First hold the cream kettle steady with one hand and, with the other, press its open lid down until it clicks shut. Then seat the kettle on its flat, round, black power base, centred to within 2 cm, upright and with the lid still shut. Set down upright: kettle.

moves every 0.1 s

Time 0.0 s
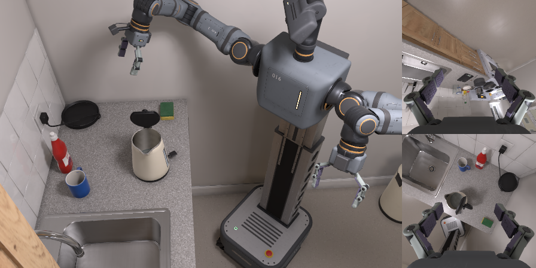C549 R431714519462590479453500588106e483706593 L587730393484590460573483434106e675694428

R501499501 L502499501
R500500501
R496501502500502501500
R487504503500505503500
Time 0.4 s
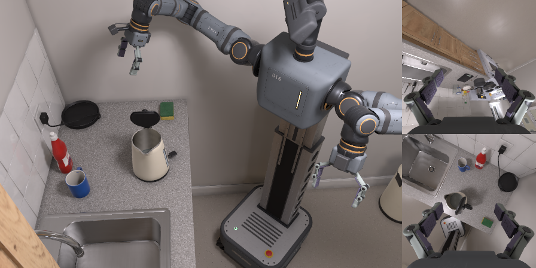C549 R430714520461590480453500588106e484705593 L587729393484590460573483433106e675694429

R475508505500509505500 L501500500
R462513508500512508500
R451518512501516510500
R442523517502519513500
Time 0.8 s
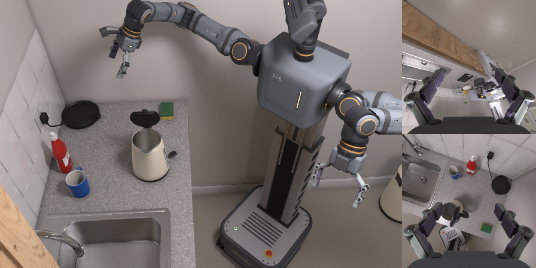C549 R417719522452587486466496594106e481709591 L587730393484590460573483433106e675693429

R436528523503522515500e491519491
R433531530505523518500e489525489
R432535537507524520500e490530489
R433537545510524522500e493530490
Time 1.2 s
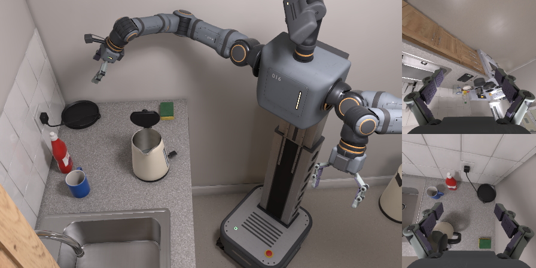C549 R398728530438578503489488599106e478716588 L587730393484590460573483433106e675693429

R437540550513523523500
R444540555516521524500
R453540557518519525500
R462538557521515524500
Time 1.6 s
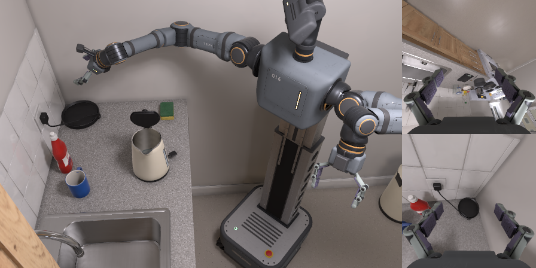C549 R378742547425558531518474595106e477727586 L587730393484590460573483433106e675693429

R472535554522512523500
R480533549524508521500
R488530543524505519500
R494528536524502516500
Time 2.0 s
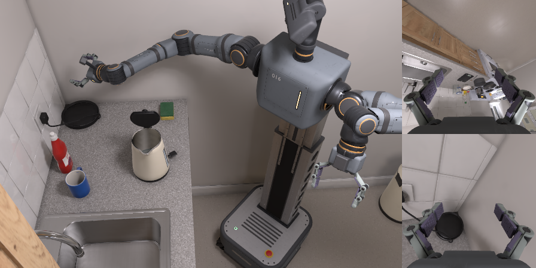C549 R369754565418525552538456581106e479737585 L587730393484590460573483433106e675693429

R498525530522500513500
R501522523520498510500
R503518517516498507500
R504513512513498505500
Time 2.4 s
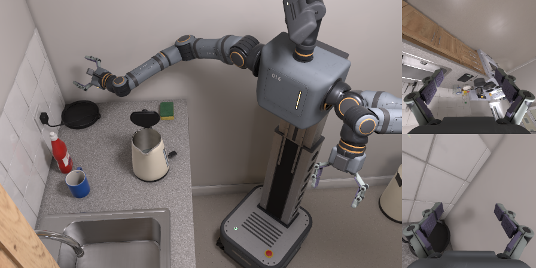C549 R368761572416506554542445572106e483745586 L587730393484590460573483433106e675693429

R504509508509498503500
R503504505505499502500
hold
hold
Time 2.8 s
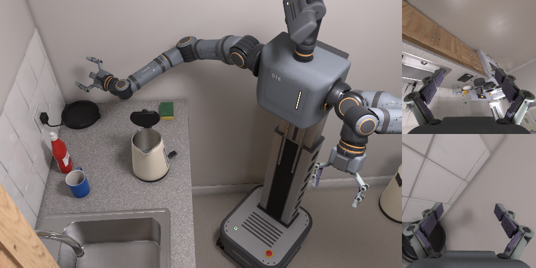C549 R369764574415499553543440568106e484747587 L587730393484590460573483433106e675693429

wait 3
R503498500
R504497500
hold
hold
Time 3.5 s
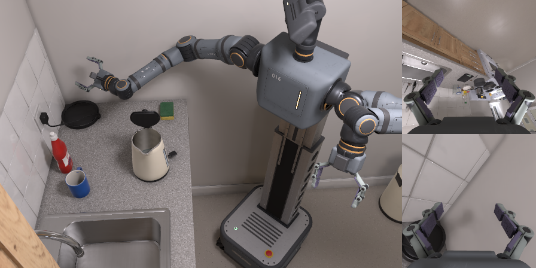C549 R369764573415499553543440568106e484746587 L587730393484590460573483433106e675693429

hold
hold
R505503511503501503495
R510509520506502506485
R519521528509503509500
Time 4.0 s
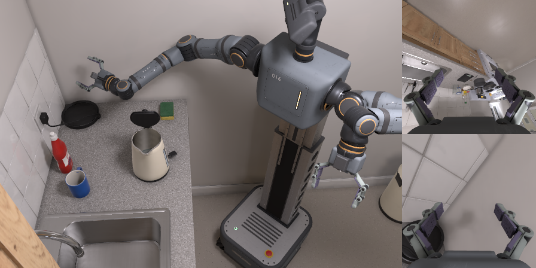C549 R370765576416496554545440566104e485746588 L587730393484590460573483433106e675693429

R528530528509502510478
R537540522506501510500
R544546513503499509491
R549550503499498508500
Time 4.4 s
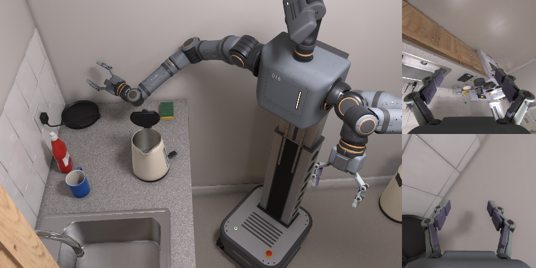C549 R380777583418483554552440561077e491752590 L587730393484590460573483433106e675693429

R553550496496497507489
R555549490492496506500
R557547486490496505490
R559544484487496504500
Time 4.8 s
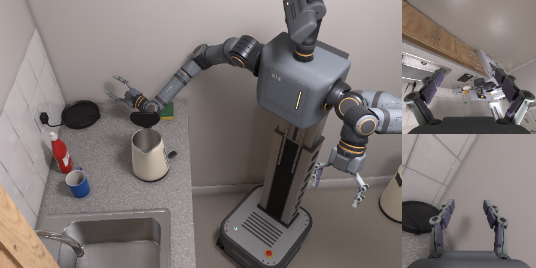C549 R397793581417480552554448567061e501762592 L587730393484590460573483433106e675693429

R561540482485496504490
R563536480483496504500
R564532478482497504488
R565527476480497504500
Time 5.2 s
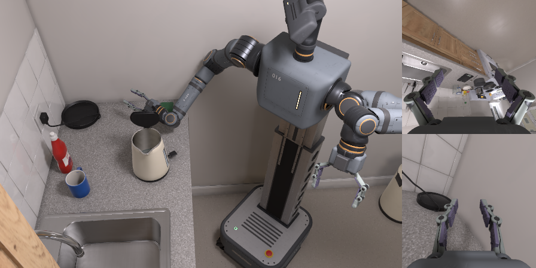C549 R415805575415485551552461576050e515770593 L587730393484590460573483434106e675693429

R565522474478497504494
R563516472477496504500
R559510469476495505500
R551503466477492505500
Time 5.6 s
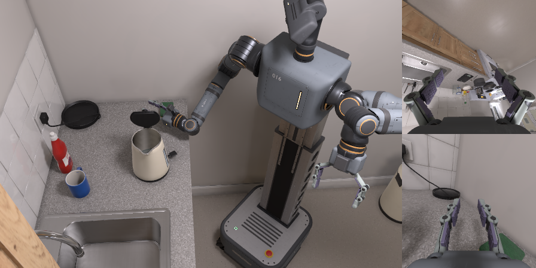C549 R438813565413494550550486585040e531775592 L587730393484590460573483434106e675692429

R543498462478489506500
R531495460482485505500
R520494460487483504500
R510495467492484503500
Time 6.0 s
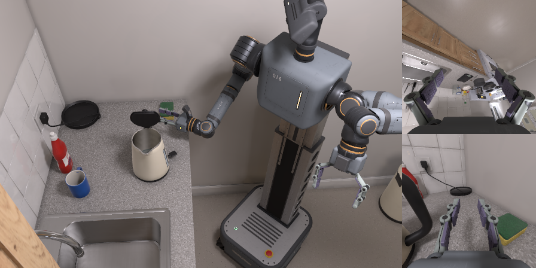C549 R450812553407499538538508592040e546777590 L587730393484590460573483434106e675692429

R504497475496487502500
R501499485498491501500
hold
hold
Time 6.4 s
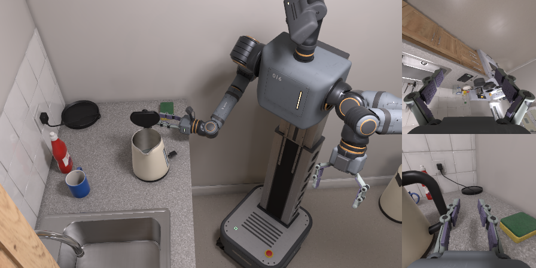C549 R451811546404498527527512596040e550777589 L587730393484590460573483433106e675693429

hold
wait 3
R499500501
R498500501
hold
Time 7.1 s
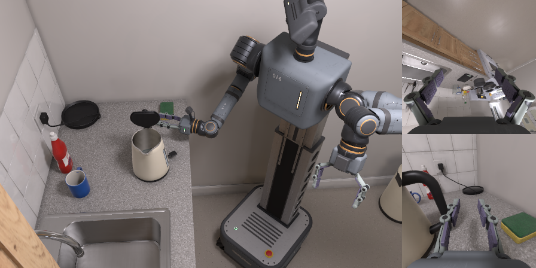C549 R451811546404498526526512596040e549777590 L587730393484590460573483433106e675693429

hold
hold
hold
R501498501 L501497501e500503497
R501492501e500492499 L501491501e500497497
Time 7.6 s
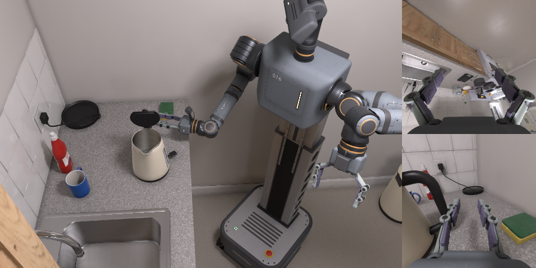C549 R451811546404498526526512596040e549777590 L587730393484590460573483433106e675693429

R501482501e500483500 L500482501e500484500
R500473501e499475501 L500473501e500465507
R500468501e499471502 L500467502e500455511
R500468502e499470501 L500467502e500458509
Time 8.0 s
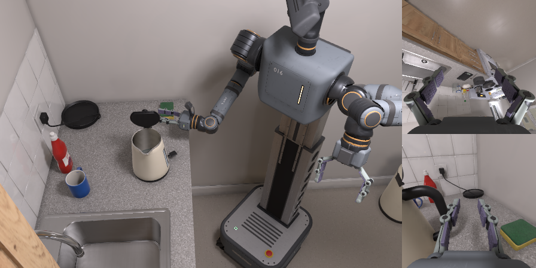C549 R451804546404498526526512596040e549770590 L587722393484590460573483434106e675684431

R500473502e501472499 L500472502e500477497
R500481501e501479497 L500481501e500495488
Le500504488
hold
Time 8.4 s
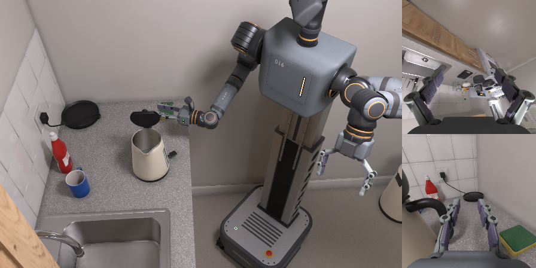C549 R451797546404498526526512596040e549762590 L587715393484590460573484433106e675679429

hold
hold
hold
R500503495502495500500
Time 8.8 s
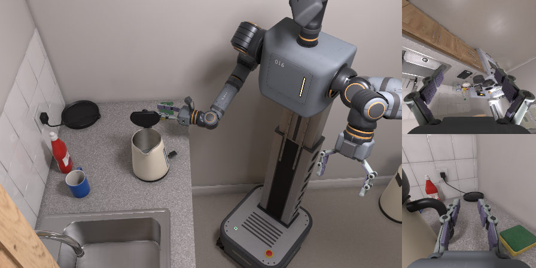C549 R451797546404498526526512596040e549762589 L587715393484590460573483433106e675679428

R500506486503490499500
R499509477505484499500
R498510472506481498500
R497511470507479498500
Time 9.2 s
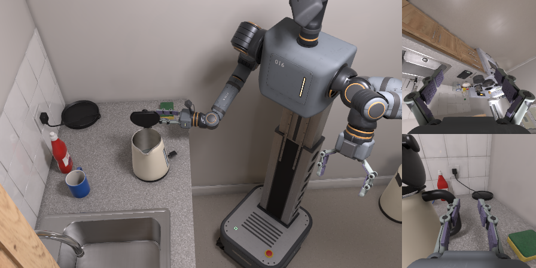C549 R450799540401498513512507599040e550762590 L587715393484590460573483433106e675679428

R494511472507480498500
R484509478505485499500 L500499502
R474505485503490499500
R464502491
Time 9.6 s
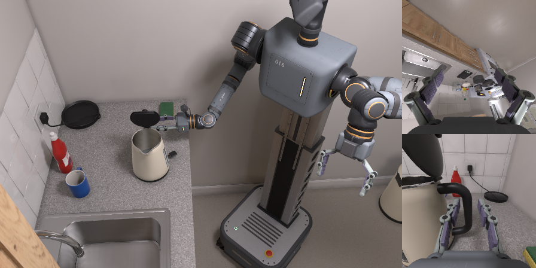C549 R445803531400499493493500600040e546762590 L587715393484590460573483433106e675679428

R459501495
R456500496
R456499497
R459499498
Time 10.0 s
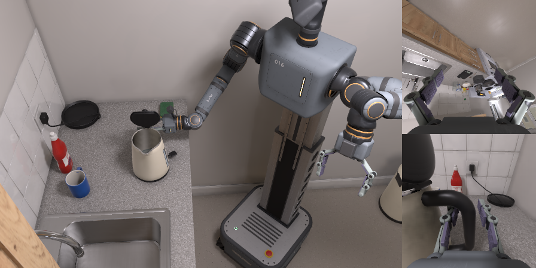C549 R432803530400500492492500600040e534763589 L587715393484590460573483433106e675679428

R464499498
R473499499
R481498499
hold
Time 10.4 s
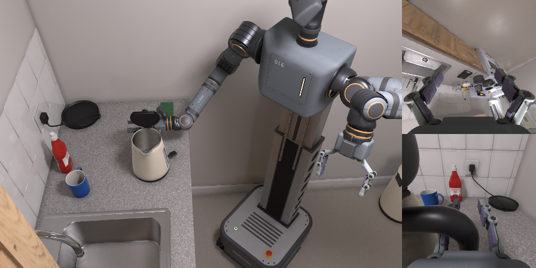C549 R421803529400500492492500600040e526764586 L587715393484590460573483433106e675679428

R496499501
hold
R501499501500500500460
hold
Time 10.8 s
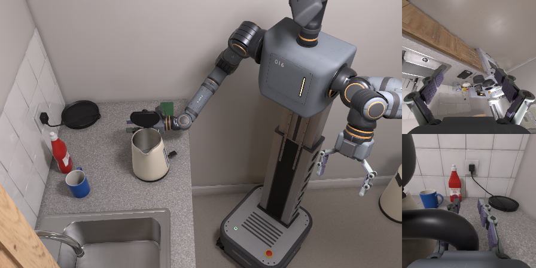C549 R420803529400500492492500600037e525764586 L587715393484590460573483433106e675679429

hold
hold
hold
hold
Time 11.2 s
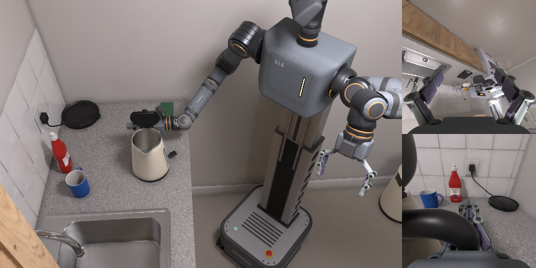C549 R420803529400500492492500600000e526764586 L587715393484590460573483433106e675679429

hold
hold
hold
hold
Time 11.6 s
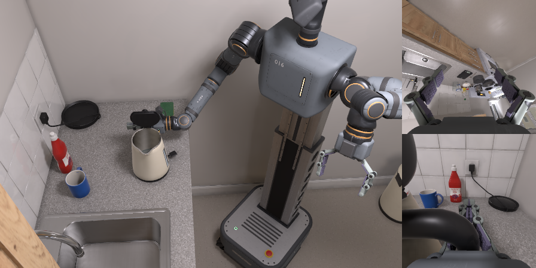C549 R420803529400500492492500600000e526764586 L587715393484590460573483433106e675679429

hold
R501499501
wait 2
R501489500499500500500
R501479500498500500500
R501466499497501501500
R501460500497501501500
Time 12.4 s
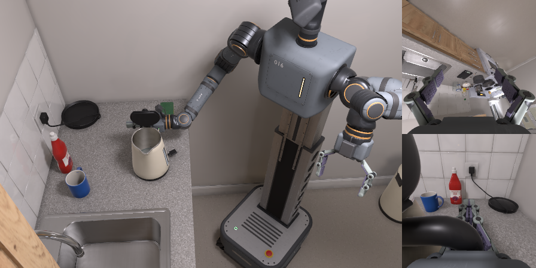C549 R420799529400499493493500600000e524762588 L587715393484590460573483433106e675679429

R501461498495501500500
R502468498
R502477498
R502486498495500499500
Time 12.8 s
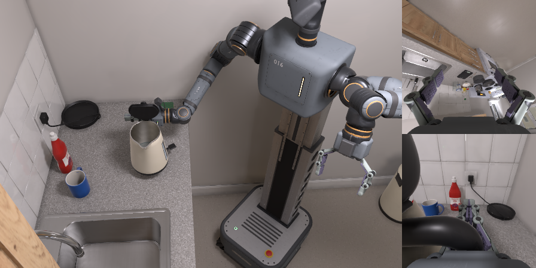C549 R420789529400497494494500600000e520757593 L587715393484590460573483433106e675679429

hold
hold
hold
R502497501494500496500
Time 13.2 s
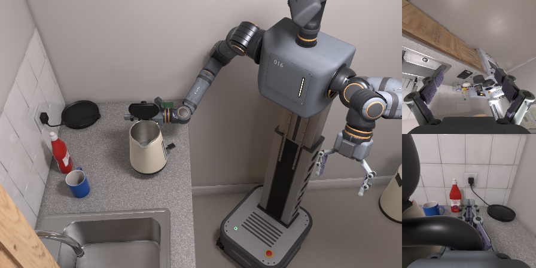C549 R420788528400496494494501600000e520757593 L587715393484590460573483434106e675679428

R502496501493500495500
R502496500
R502497500494500495500
hold
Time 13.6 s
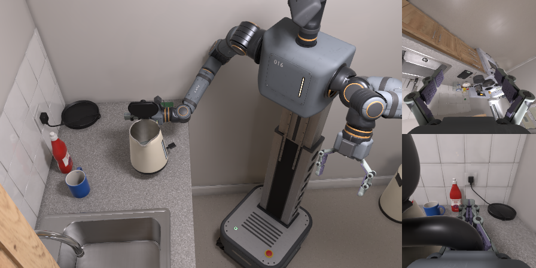C549 R420788528400498494494503600000e519756594 L587715393484590460573483433106e675679429

R502497499494500496500
hold
hold
hold
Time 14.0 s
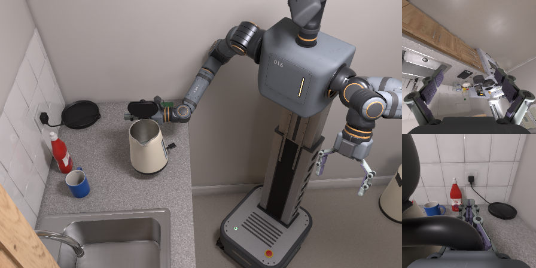C549 R420788528400499494494504600000e519756594 L586715393484590460573483433106e675679429

hold
hold
R503497500
R504497500
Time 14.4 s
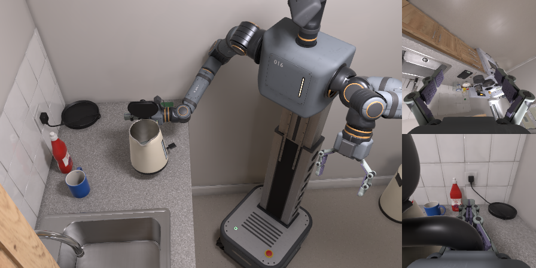C549 R420788528400499494494504600000e519756594 L587715393484590460573483433106e675679429

hold
hold
hold
hold
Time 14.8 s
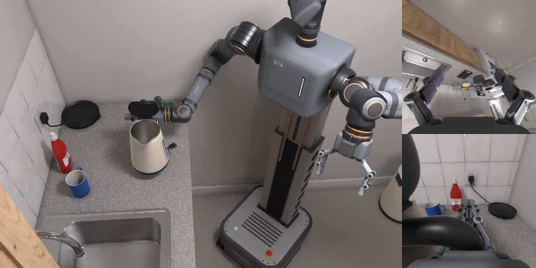C549 R421788528400499494494504600000e519756594 L587715393484590460573483433106e675679429

hold
L501502500501500502500
L495507499505499505500
L487515497511498509500e495518485
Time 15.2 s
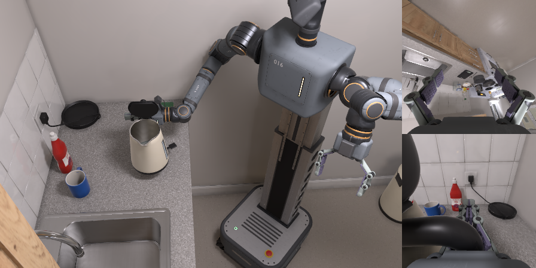C549 R420788528400499494494504600000e519756594 L586716393482590461573485433106e675683426

L478525494518496513500e493523483
L470535494524493518500e489539475
L465544494530490521500e485557471
L464553494534487522500e483569474
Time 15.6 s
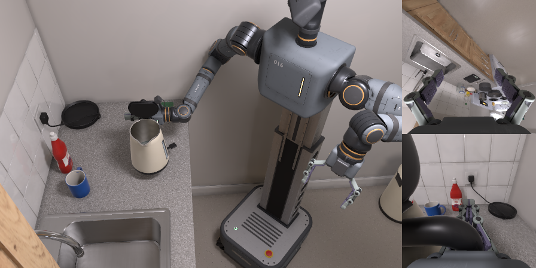C549 R420788528400499494494504600000e519756594 L578724391471593478577509437106e672693419

L466559495537484521500e484575482
L471563498537482519500
L476562501536481516500
L482557504532483512500
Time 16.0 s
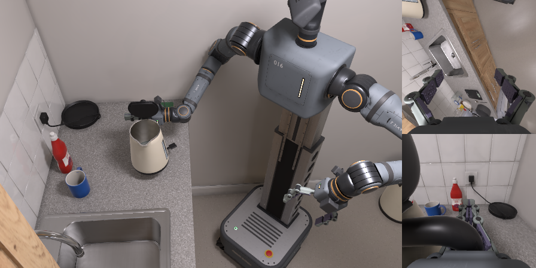C549 R420788528400499494493504600000e519756594 L565746389449585512579552467106e667715415

R502497501 L488547506526485509500
L493533505518489505500
L498519504
L501507502504497501500
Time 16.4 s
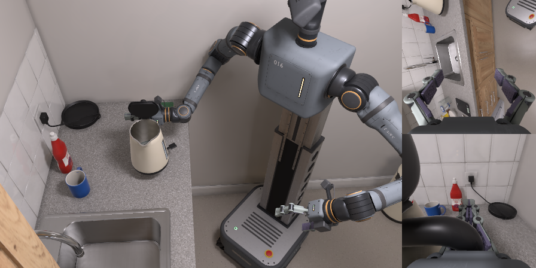C549 R420788528400498494494504600000e519756594 L561759390440576525577563493106e664731418

hold
hold
hold
hold
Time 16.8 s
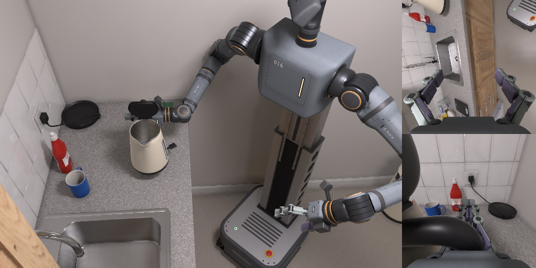C549 R420788528400499494494504600000e519756594 L561760391440576525577563495106e664731418

R500493486495498497500 L500495497502497501495
R497489470495496497500 L495490492505494502485
R494485452495493497500 L489484485509490503500
R492483440495491497500 L483481480512488504480
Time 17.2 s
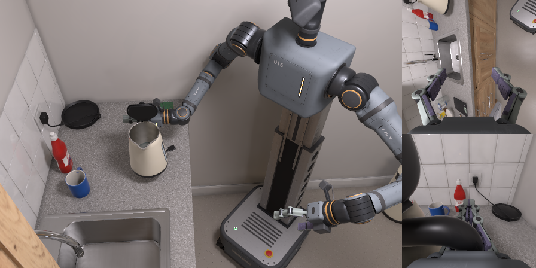C549 R419786521400498491491504600000e520760589 L559757389437574525576564501091e661735418

R491481432495490497500 L478479479514486504500
R491480429494489496500 L474477481516486503486
R492480429494489496500 L470475483516486503500
R494480430494489496500 L467473485516487502484
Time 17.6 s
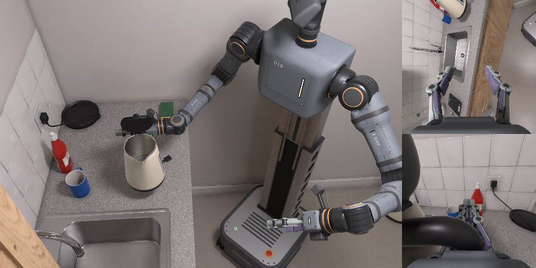C549 R415781498402498481481504598000e522771573 L550750381431567527572565525070e645746415

R495481430495489496500 L462472488516488501500
R497480429495489496500 L459471490517488501484
R498481429495489496500 L455470494517488500500
R500481429495489496500 L452468496517489498484
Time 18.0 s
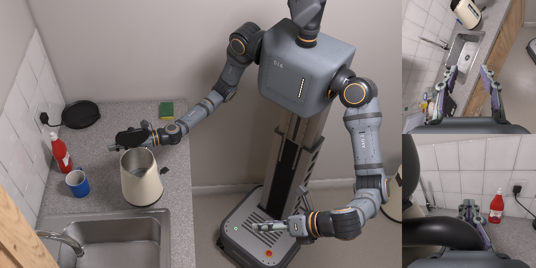C549 R413776475404498471471504596000e522776554 L537742377426561529567558546049e624750412

R501481429495489496500 L450467500517489497500
R503481429495489496500 L449466504516490496485
R504481429495489495500 L449466508516490495500
R506482429495490495500 L449466510515490495486
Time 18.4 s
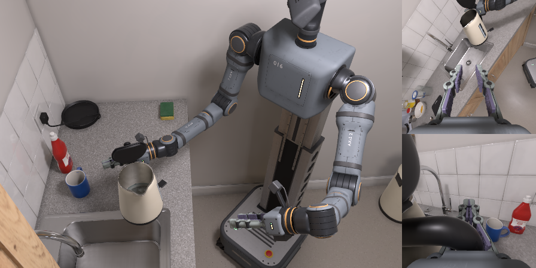C549 R413771452408497461461504592000e521776535 L519732377426558533563544564029e602746411

R507482429496490495500 L449467513514490494500
R509482429496490495500 L450468515513490493486
R511482429496490495500 L450470518512489492500
R512482429496490495500 L450471520511489491485
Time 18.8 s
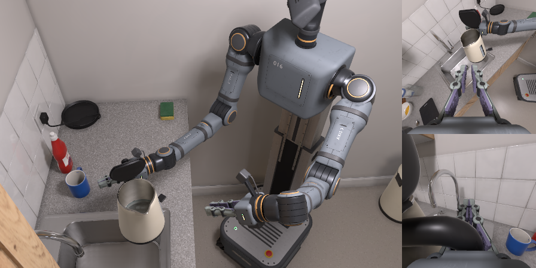C549 R414767429412497452452504588000e519772518 L501722381427559534558528576010e584736413

R513483431496490495500 L449473522511488491500
R514484434496490495500 L449475523510487490500
R514486439496491495500 L450479523509485490500
R514487444496492495500 L450483523508484490500
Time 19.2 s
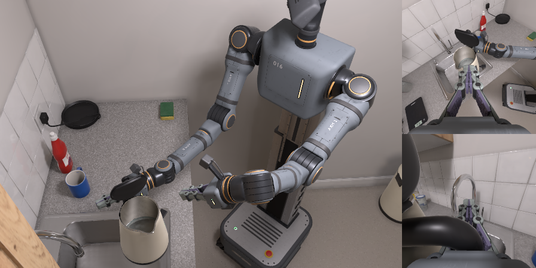C549 R417762407417495444444505583000e516764504 L484714387430564532550511586000e570725419

R513488451497493495500 L452489522506483490500
R513489457497494494500 L454495521505482490500
R512490462498494494500 L457501518503481491500
R511490467497495494500 L459507514502480492500
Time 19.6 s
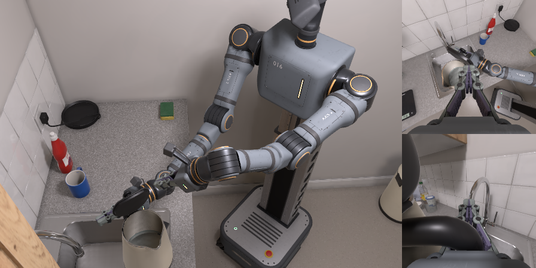C549 R421759392421495439439505579000e513755495 L467712394433570524533500594000e560714426

R510491471498495494500 L463514509500479493500
R509492475498496494500 L466520505499479494500
R507493481498497494500 L472524501498481496500
R506493487 L477525498498483497500
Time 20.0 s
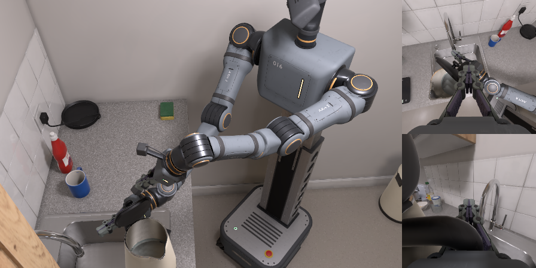C549 R423758383423495436436505577000e511748489 L454717396435576509511498599000e555707432

R504494493498498495500 L484522497498486499500
L491516497498490499500
R503495500498499495500 L498509498498494500500
hold
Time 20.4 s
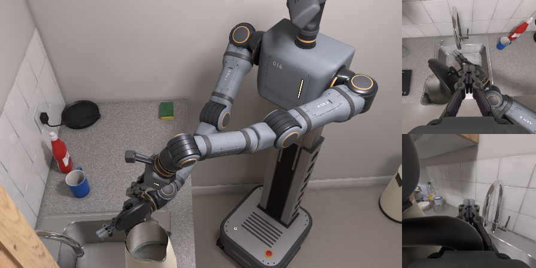C549 R423757381424495435435505575000e509745488 L448724394436577499498499600000e554703435

R503496502498500494500
R503496502499500494500
R503496502500500494500
hold
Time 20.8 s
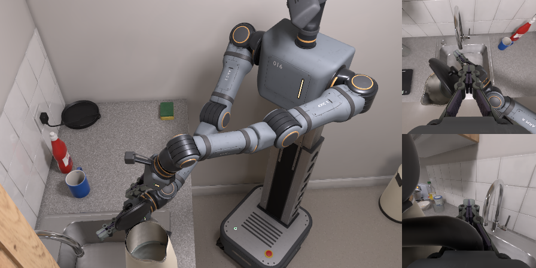C549 R424758381424496435435505576000e510745488 L448724394436577498497500600000e554703435

R502495502499500494500 L506499504
hold
hold
hold
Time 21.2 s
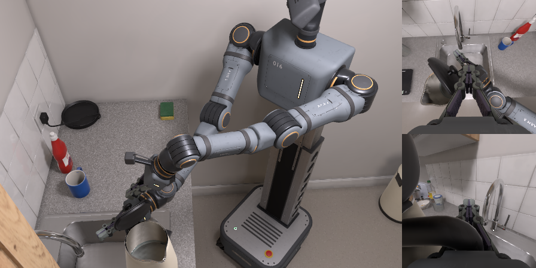C549 R424757381424498435435505576000e510745488 L448724394436577498497500600000e554703435

hold
hold
hold
R503496503
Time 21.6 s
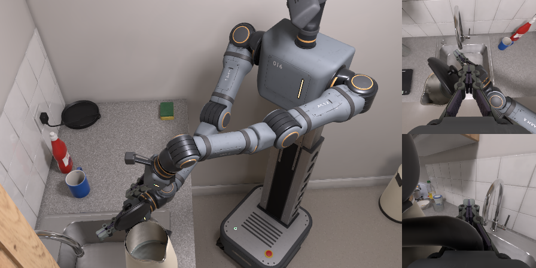C549 R424757381424498435435505576000e510745488 L448724394436577498497500600000e554703435

hold
hold
R502495503
hold
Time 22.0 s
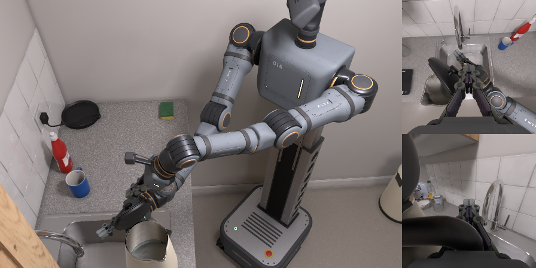C549 R424757381424497435435505576000e510746488 L448724394436577498497500600000e554703435

hold
hold
L511499498
L518500492
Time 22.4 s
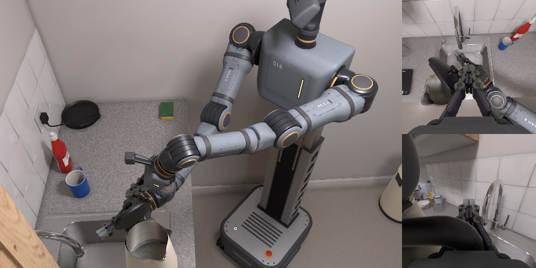C549 R424757381424497435435505576000e510746488 L448724394436577498497500600000e554704435

L525502482
L530504476
L533508471
L534514469
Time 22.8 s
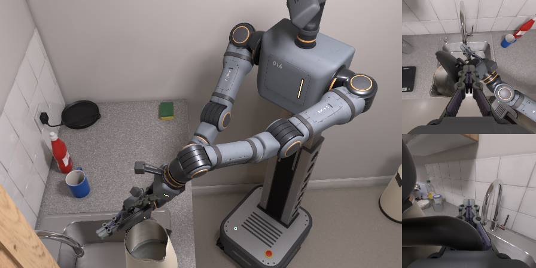C549 R423757381424497435435504576000e510746488 L456726386436577498497500600000e556711431

L532519470
L529523473
L523524479
L518523486
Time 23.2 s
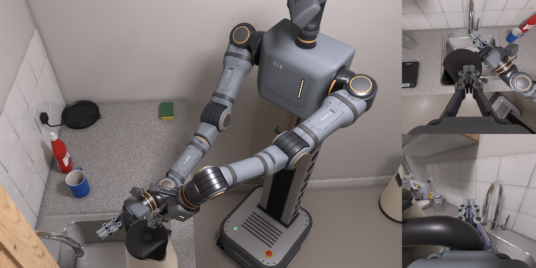C549 R424757381424498435435505576000e510746488 L464733375436577498497500600000e561718426

L511519494
R502496502498500494500 L507514499
R502496502497500493500 L504511503
R502496502495500492500 L503509504
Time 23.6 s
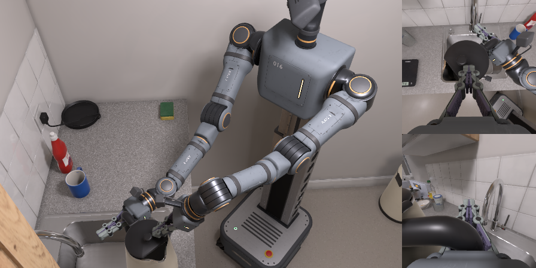C549 R424757381424498435435505576000e510746488 L466739373436577498497500600000e562722425

R502496502494500491500 L503511504
R502495501492500489500 L503513504
R502495500492499487500 L503514504
R501494499491498487500 L503514504
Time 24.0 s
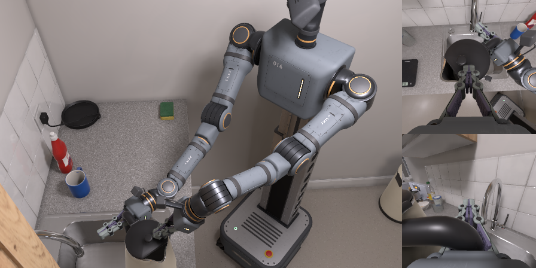C549 R424758382423496436436506576000e511747489 L467742373435576498497500600000e563724426

R501493498 L503513504
hold
R500492497494499488500
hold
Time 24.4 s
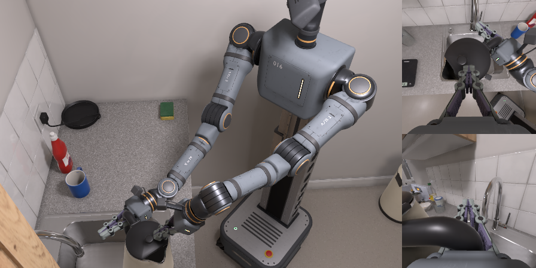C549 R424758383424496435435509576003e511748489 L467743373435576498497501600000e563725426

hold
R500491497
hold
hold
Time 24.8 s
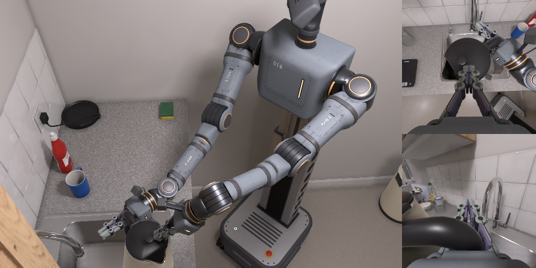C549 R424759383424496435435509575003e511748489 L467743373435576498497501600000e563725426

hold
R500491497495499489500 L502497504
R500491497496499490500 L503487504
R499491498 L506474502
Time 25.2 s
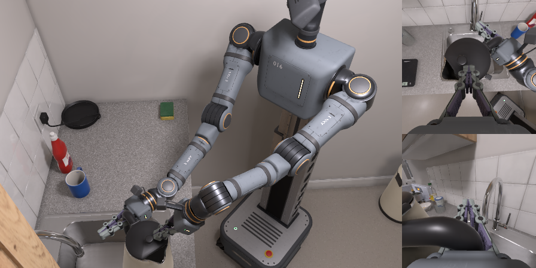C549 R424758382424496435435510575003e511748489 L467742372436576498497500600000e563724426

R499495503497500491500 L512466500
R497497511498502494500 L524465491
R495499519499504496500 L536470483
R492498527499507496500 L547482476
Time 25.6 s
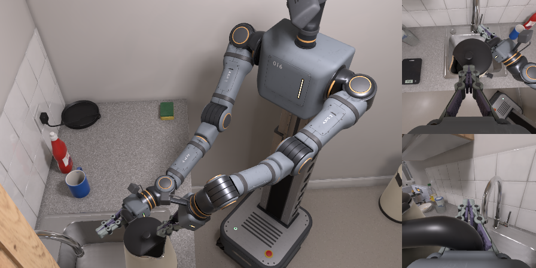C549 R423757384423498436436513576001e511749490 L472733369436577498497500600000e564720423

R489498533499510496500 L553494472
R486498541498513495500 L556503470
R483499550498515495500 L555507470
R480500560497518495500 L546507476
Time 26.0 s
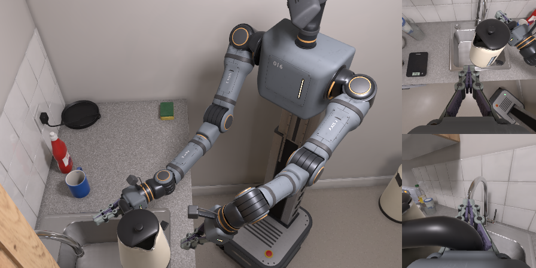C549 R418758395416499445446512583000e513755495 L489732359436577498497500600000e573726416

R479501568497520496500 L534505484
R478501574497522496500 L520502493
R479501577497523496500
R480502577497523496500 L504498502
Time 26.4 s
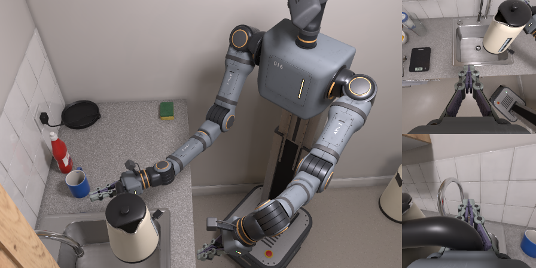C549 R411760417406500465465512593000e515762503 L497734354436577499497500600000e578728413

R482502577496524496500
R484503577496523497500
R486502577495523497500
R489503578495523497500
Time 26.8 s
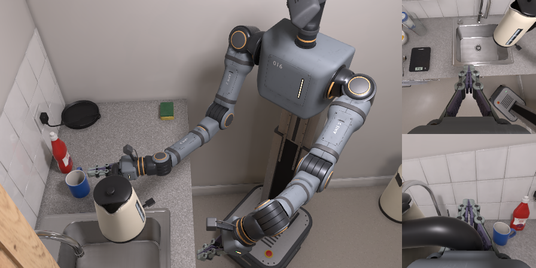C549 R404762442401500489489512599000e515767511 L497734354436577498497500600000e578728413

R490502578495523497500
R492503579495524498500
R494504579495523498500
R496504579495524499500
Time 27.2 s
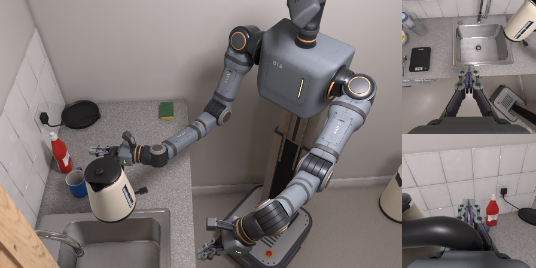C549 R401764464401500511511512599000e513770519 L497734354436577498497500600000e578728413

R497504578494523499500
R499505578494524500500
R501505578494523500500
R503506578494524500500
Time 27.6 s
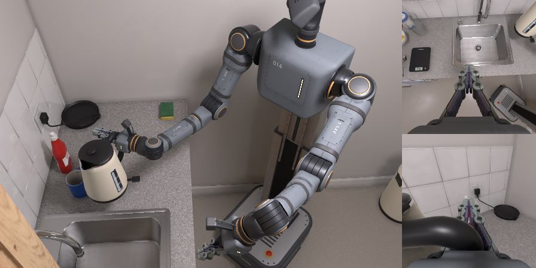C549 R400767488407500536536513592000e510772528 L497734354436577498497500600000e578728413

R505506578494523501500
R506507578494524502500
R508508577494524503500
R510508577494524503500
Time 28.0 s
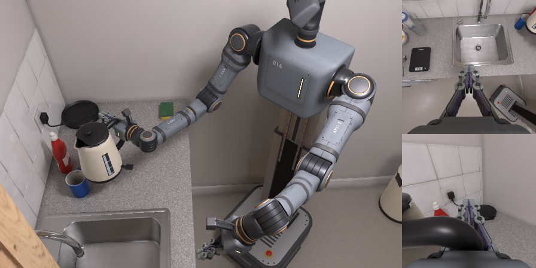C549 R400772516421499561561514578000e505771538 L497734354436577498497500600000e578728413

R512508576494524503500
R513509576494524504500
R515510575495524505500
R516510575495524506500
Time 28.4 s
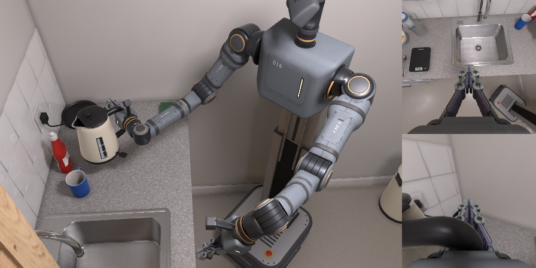C549 R403777541440499580579516560000e501769548 L496734354436577498497500600000e578728413

R518510574495524506500
R519511574495524506500
R521511573496524507500
R523512573496525507500
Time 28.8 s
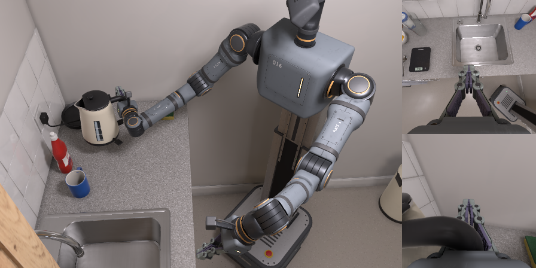C549 R408783564464497593591519536000e496765555 L496734355436577498497500600000e578727413

R523512571497524508500
R523511566497523508500
R522509559497521509500
R519506546498516508500
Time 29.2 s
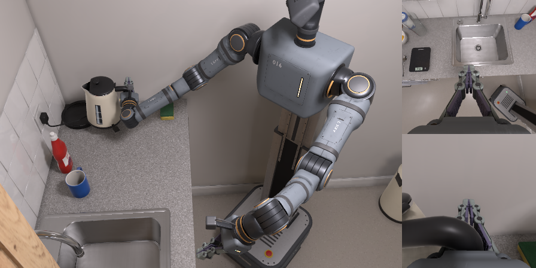C549 R415788586490496599597521511000e492761558 L496734355436577498497500600000e578727413

R514502533498511508500
R509499519497506507500
hold
hold
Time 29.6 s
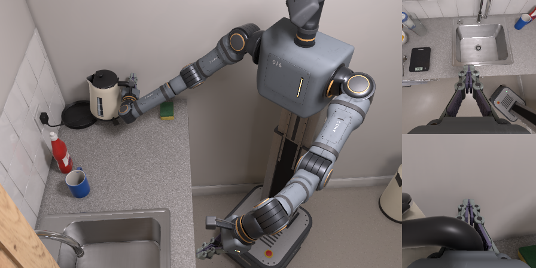C549 R418791594500496600597523501000e490759559 L496734355436577498497500600000e578727413

R503494502498500506500
R503494501
hold
hold
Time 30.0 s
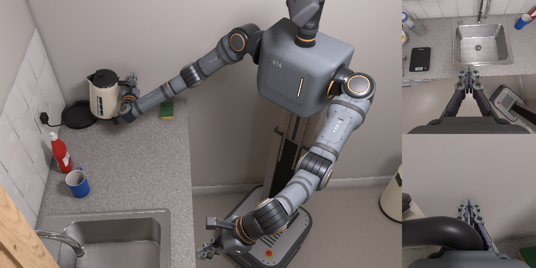C549 R418790595500495600597523501000e490759559 L496734355436577498497500600000e578727413

hold
R503494499 L506498500
R503494498 L508498500
hold
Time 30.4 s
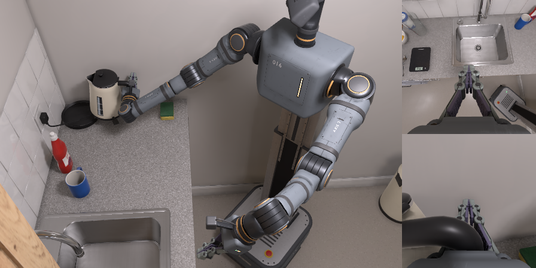C549 R418790594500495600597523501000e490759559 L497734355436577498497500600000e578728413

hold
hold
hold
R503496500
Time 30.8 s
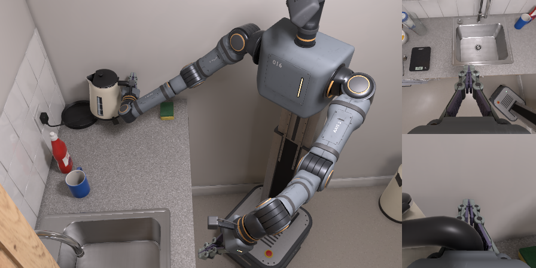C549 R418790594500495600597523501000e490759559 L497734355436577498497500600000e579728413

R503500500e498504498 L504503500e498503500
R503508500e498512498 L504511500e498510500
R503515500497500509500e498519497 L504519500e498518500
R503517499497500510500e498522498 L504521500e498520500
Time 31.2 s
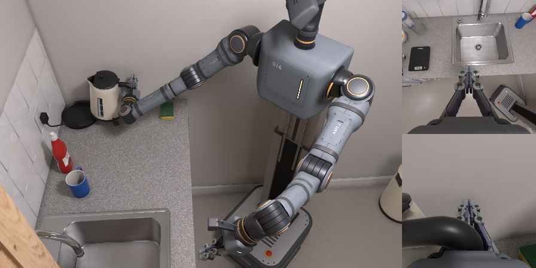C549 R418792594501495600597524501000e490762559 L498736355436577498497500600000e579731413

R502512499496499512500e498518498 L503516500e498516500
Re498510499
R503498500496500509500
R504495501497500508500
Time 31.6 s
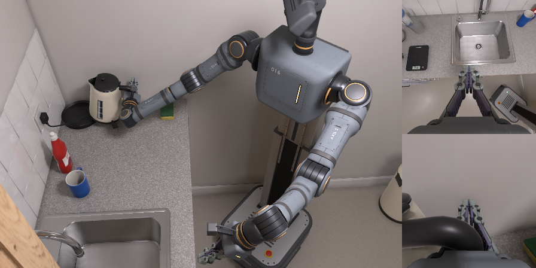C549 R418797594500496600596530501000e490766559 L497741355436577498497500600000e579735413

R504495500497500508500
hold
R502496499497500507500
hold
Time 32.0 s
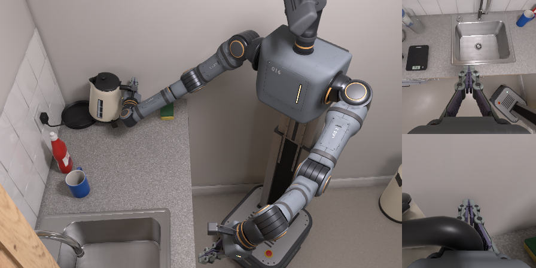C549 R418797594501496600595531501000e490766559 L497741355436577498497500600000e579735413

R502500501
R500506503495501505500
R499512505
R498514505495501504500
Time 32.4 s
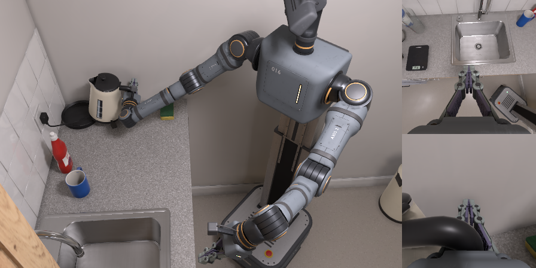C549 R417800595502496600595532499000e488765556 L498741355436577498497500600000e579735413

R499514503495500504500
R501511501
R503508500499500498534
hold
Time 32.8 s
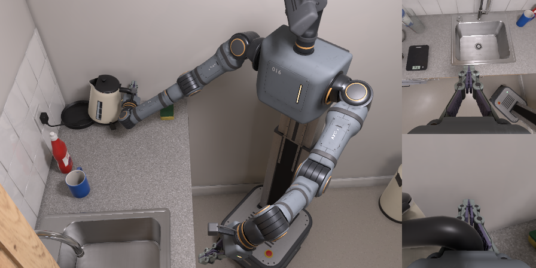C549 R417804596502499600594533499000e486764551 L498741355436577498497500600000e579735413

hold
R501501499
hold
hold
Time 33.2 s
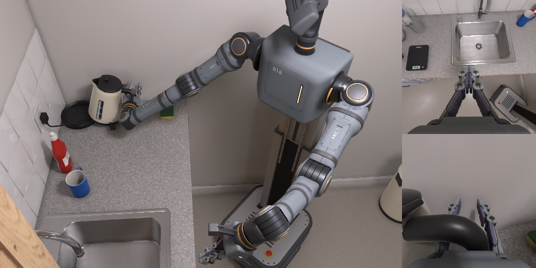C549 R416805596502498600595531499040e484763549 L498741354436577498497500600000e579735413

L503498501
hold
R502501497500497499500
R498507491499493498500
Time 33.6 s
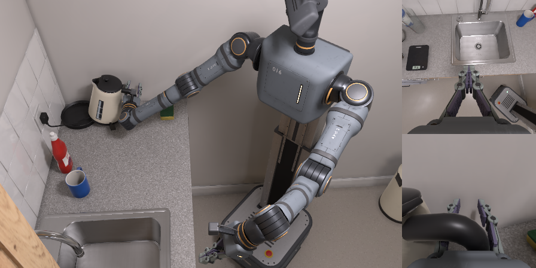C549 R416805596502499600595530499040e484763549 L498741355436577498497500600000e579735413

R495515485499487496500
R493520479499482494500
R494523477500479493500
R496524475500478493500
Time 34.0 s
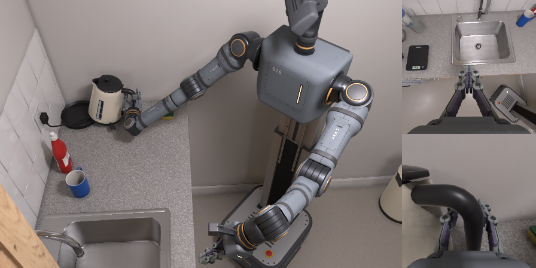C549 R414812590484500599596525515040e490768551 L498741355436577498497500600000e579735413

R498521476501477494500
R501518477501477495500
R503512480502478497500
R505507483502480498500
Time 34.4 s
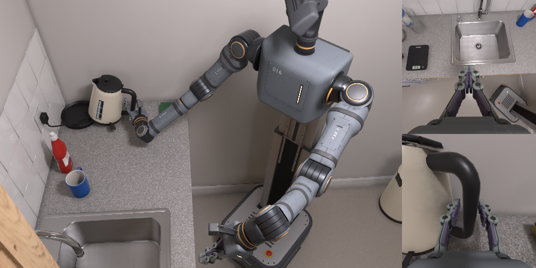C549 R413818582460501592590519539040e500774556 L498741355436577498497500600000e579735413

R506503486502480498500
R506500488502480498500
R507499490502481498500
R506498493502484499500
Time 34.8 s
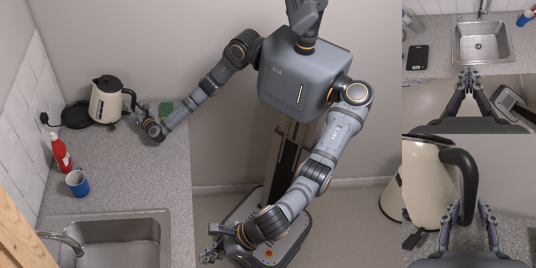C549 R415820577441500580580516559040e509776566 L498741355436577498497500600000e579735413

R505498496501488500500
R503498498
hold
hold
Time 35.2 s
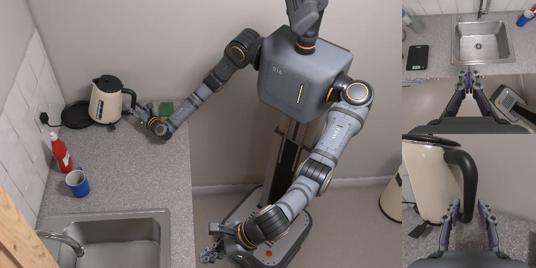C549 R416819576432500574573515567040e513776571 L498741355436577498497500600000e579735413

hold
hold
hold
R501500501
hold
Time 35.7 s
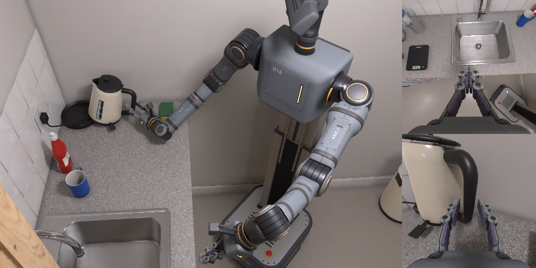C549 R415820576433499574573515567040e513776571 L498741355436577498497500600000e579735413

hold
hold
hold
R502499499496498500500
R502500498492497501460
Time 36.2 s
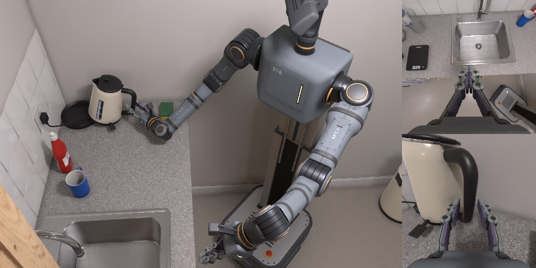C549 R415820576432501573572516567040e513776571 L498741355436577498497500600000e579735413

R502499498492497501500
hold
hold
hold
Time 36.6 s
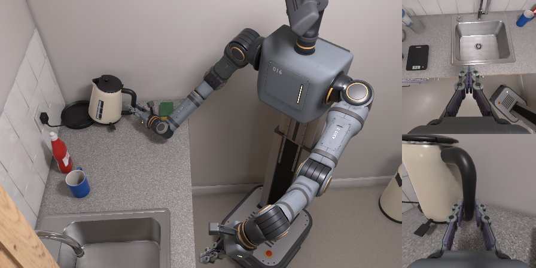C549 R416820576430505572571521568023e513775574 L498741355436577498497500600000e579735413

R501499500
R500498500
R496493500500500497500
R491487499500500494500
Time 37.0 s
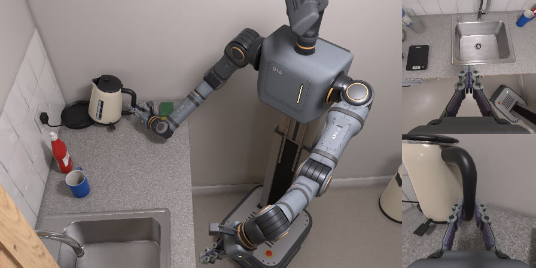C549 R415820576431506572572519567022e513775574 L498741355436577498497500600000e579735413

R485481499501500491500
R480478499502500489500
R477478500503500489500
R473479500502499490500
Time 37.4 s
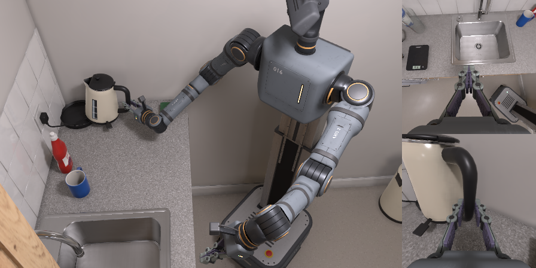C549 R410814575433515573574508567022e508771577 L499741355436577498497500600000e579735413

R470483501502499492500
R468486501501499494500
R468489501501499495500
R467492501500499496500
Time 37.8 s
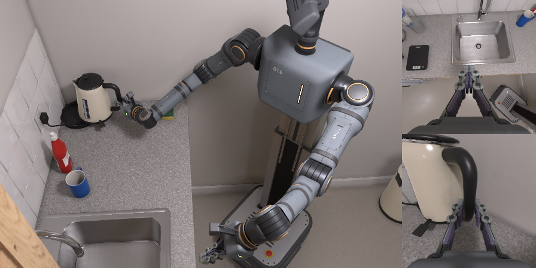C549 R400810575434521573574501567022e502768576 L498741355436577498497500600000e579735413

R467494501499499497500
R467498502498499497500
R467500502497499497500
R467503502495499497500
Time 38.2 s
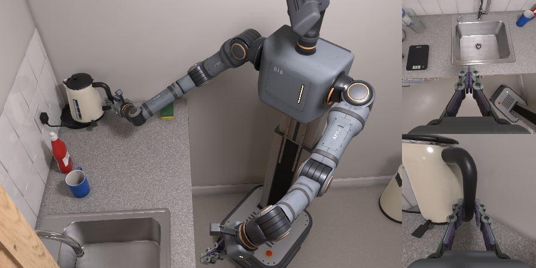C549 R390808576435524572574499567022e496767570 L499741354436577498497500600000e578735413

R468505501494499496500
R470507501493499496500
R475509501493499496500
R480511501494499497500
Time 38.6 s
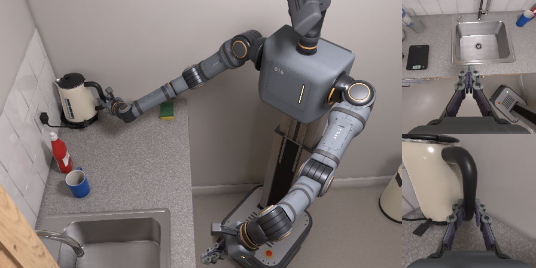C549 R382808576437530571575499567022e489764563 L499741354436577498497500600000e578735413

R487511500
hold
hold
hold
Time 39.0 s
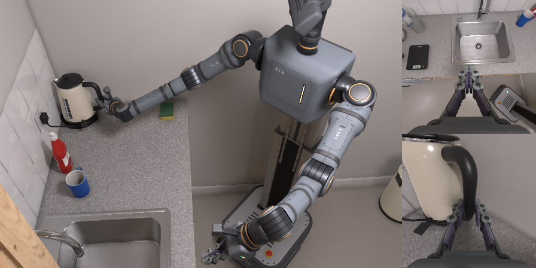C549 R380809576437532571574499567022e487763560 L500741354436577498497500600000e578735413

hold
R495506501
R494503501
R492501502
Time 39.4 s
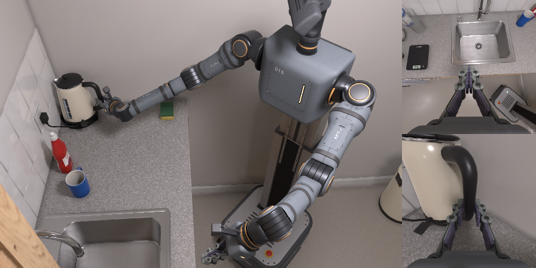C549 R379809576437533570574499567022e487763560 L499741354436577498497500600000e578735413

R491501503
R494500503
R498497503
R502497501
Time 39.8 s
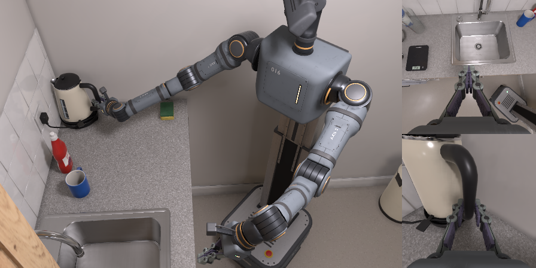C549 R376810577437534570574498567022e486763560 L497741355436577498497500600000e578735413

R504500501
R505501500
R506502499
hold
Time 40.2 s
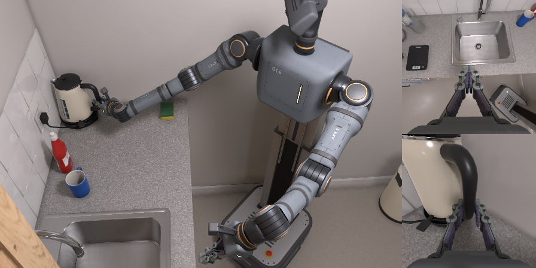C549 R376811577436533569573499568022e486763559 L498741355436577498497500600000e579735413

hold
hold
R504497500
hold
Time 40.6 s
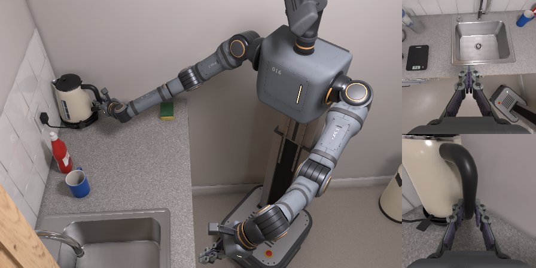C549 R377812577436534569573498568022e487763559 L498741355436577498497500600000e579735413

hold
R503498500500500500500
hold
hold
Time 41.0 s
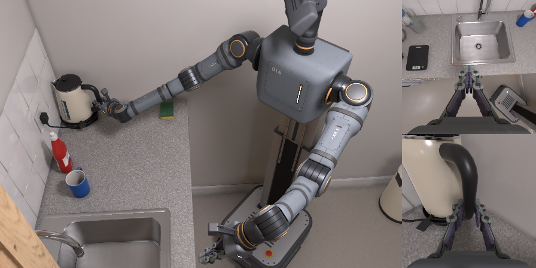C549 R377812577436534569573497568022e487763559 L498741355436577498497500600000e579735413

hold
R502497501499500501518
hold
hold
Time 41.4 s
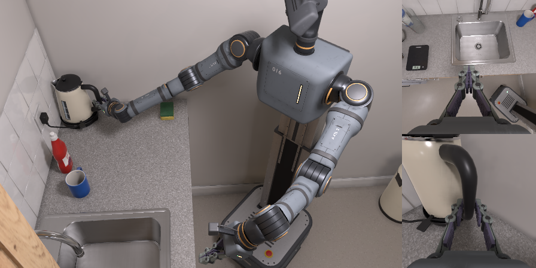C549 R377812577436533569573498568030e487763559 L498741355436577498497500600000e579735413

hold
hold
hold
R502499499
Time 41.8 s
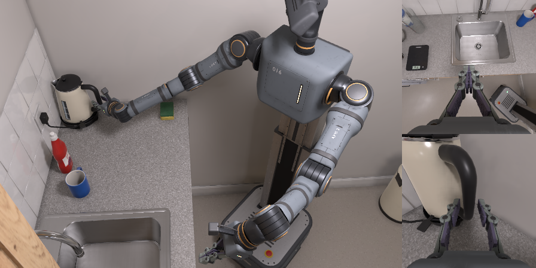C549 R377812577436534569573498568040e487763559 L498741355436577498497500600000e579735413

R507496495499501501500
R513492488498502501500
R522489479
R528488470499502500520
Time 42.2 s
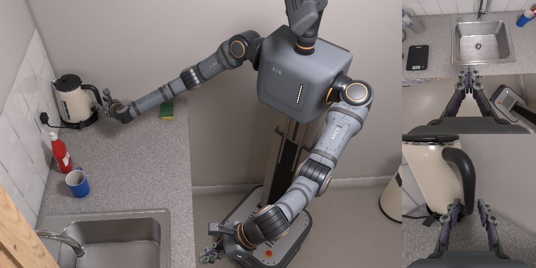C549 R381810572437534570574500567040e489764561 L498741355436577498497500600000e579735413

R533490463500502500500
R535492458500503500500
R531494462
R525496469
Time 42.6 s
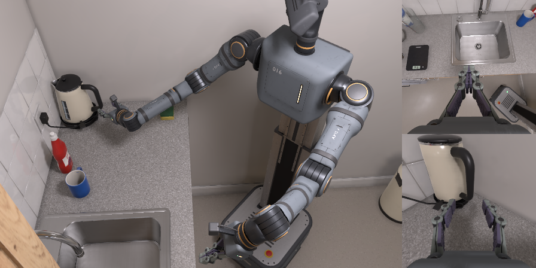C549 R390808561438535571575500566060e494769561 L498741355436577498497500600000e579735413

R516497481
R509498491500501500500
R505498497
hold
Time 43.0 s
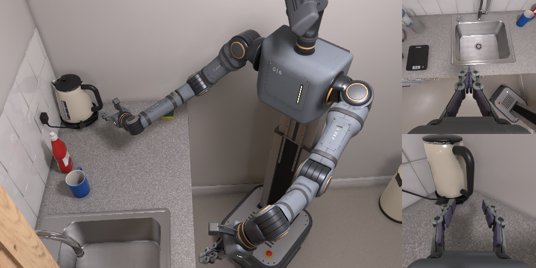C549 R394807556439535571576500565060e495770559 L498741355436577498497500600000e579735413

hold
hold
hold
hold
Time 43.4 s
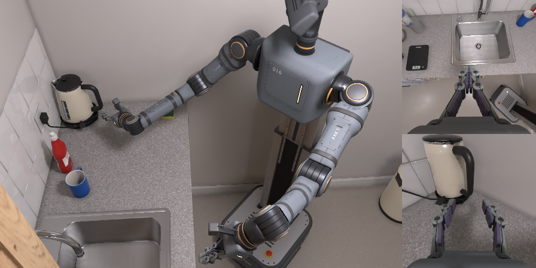C549 R394807556439535571576500565060e495770559 L498741355436577498497500600000e579735413

hold
hold
hold
hold
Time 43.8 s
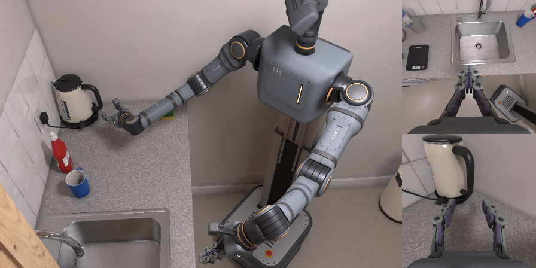C549 R394807556439535571576500565060e495770559 L498741355436577498497500600000e579735413

done
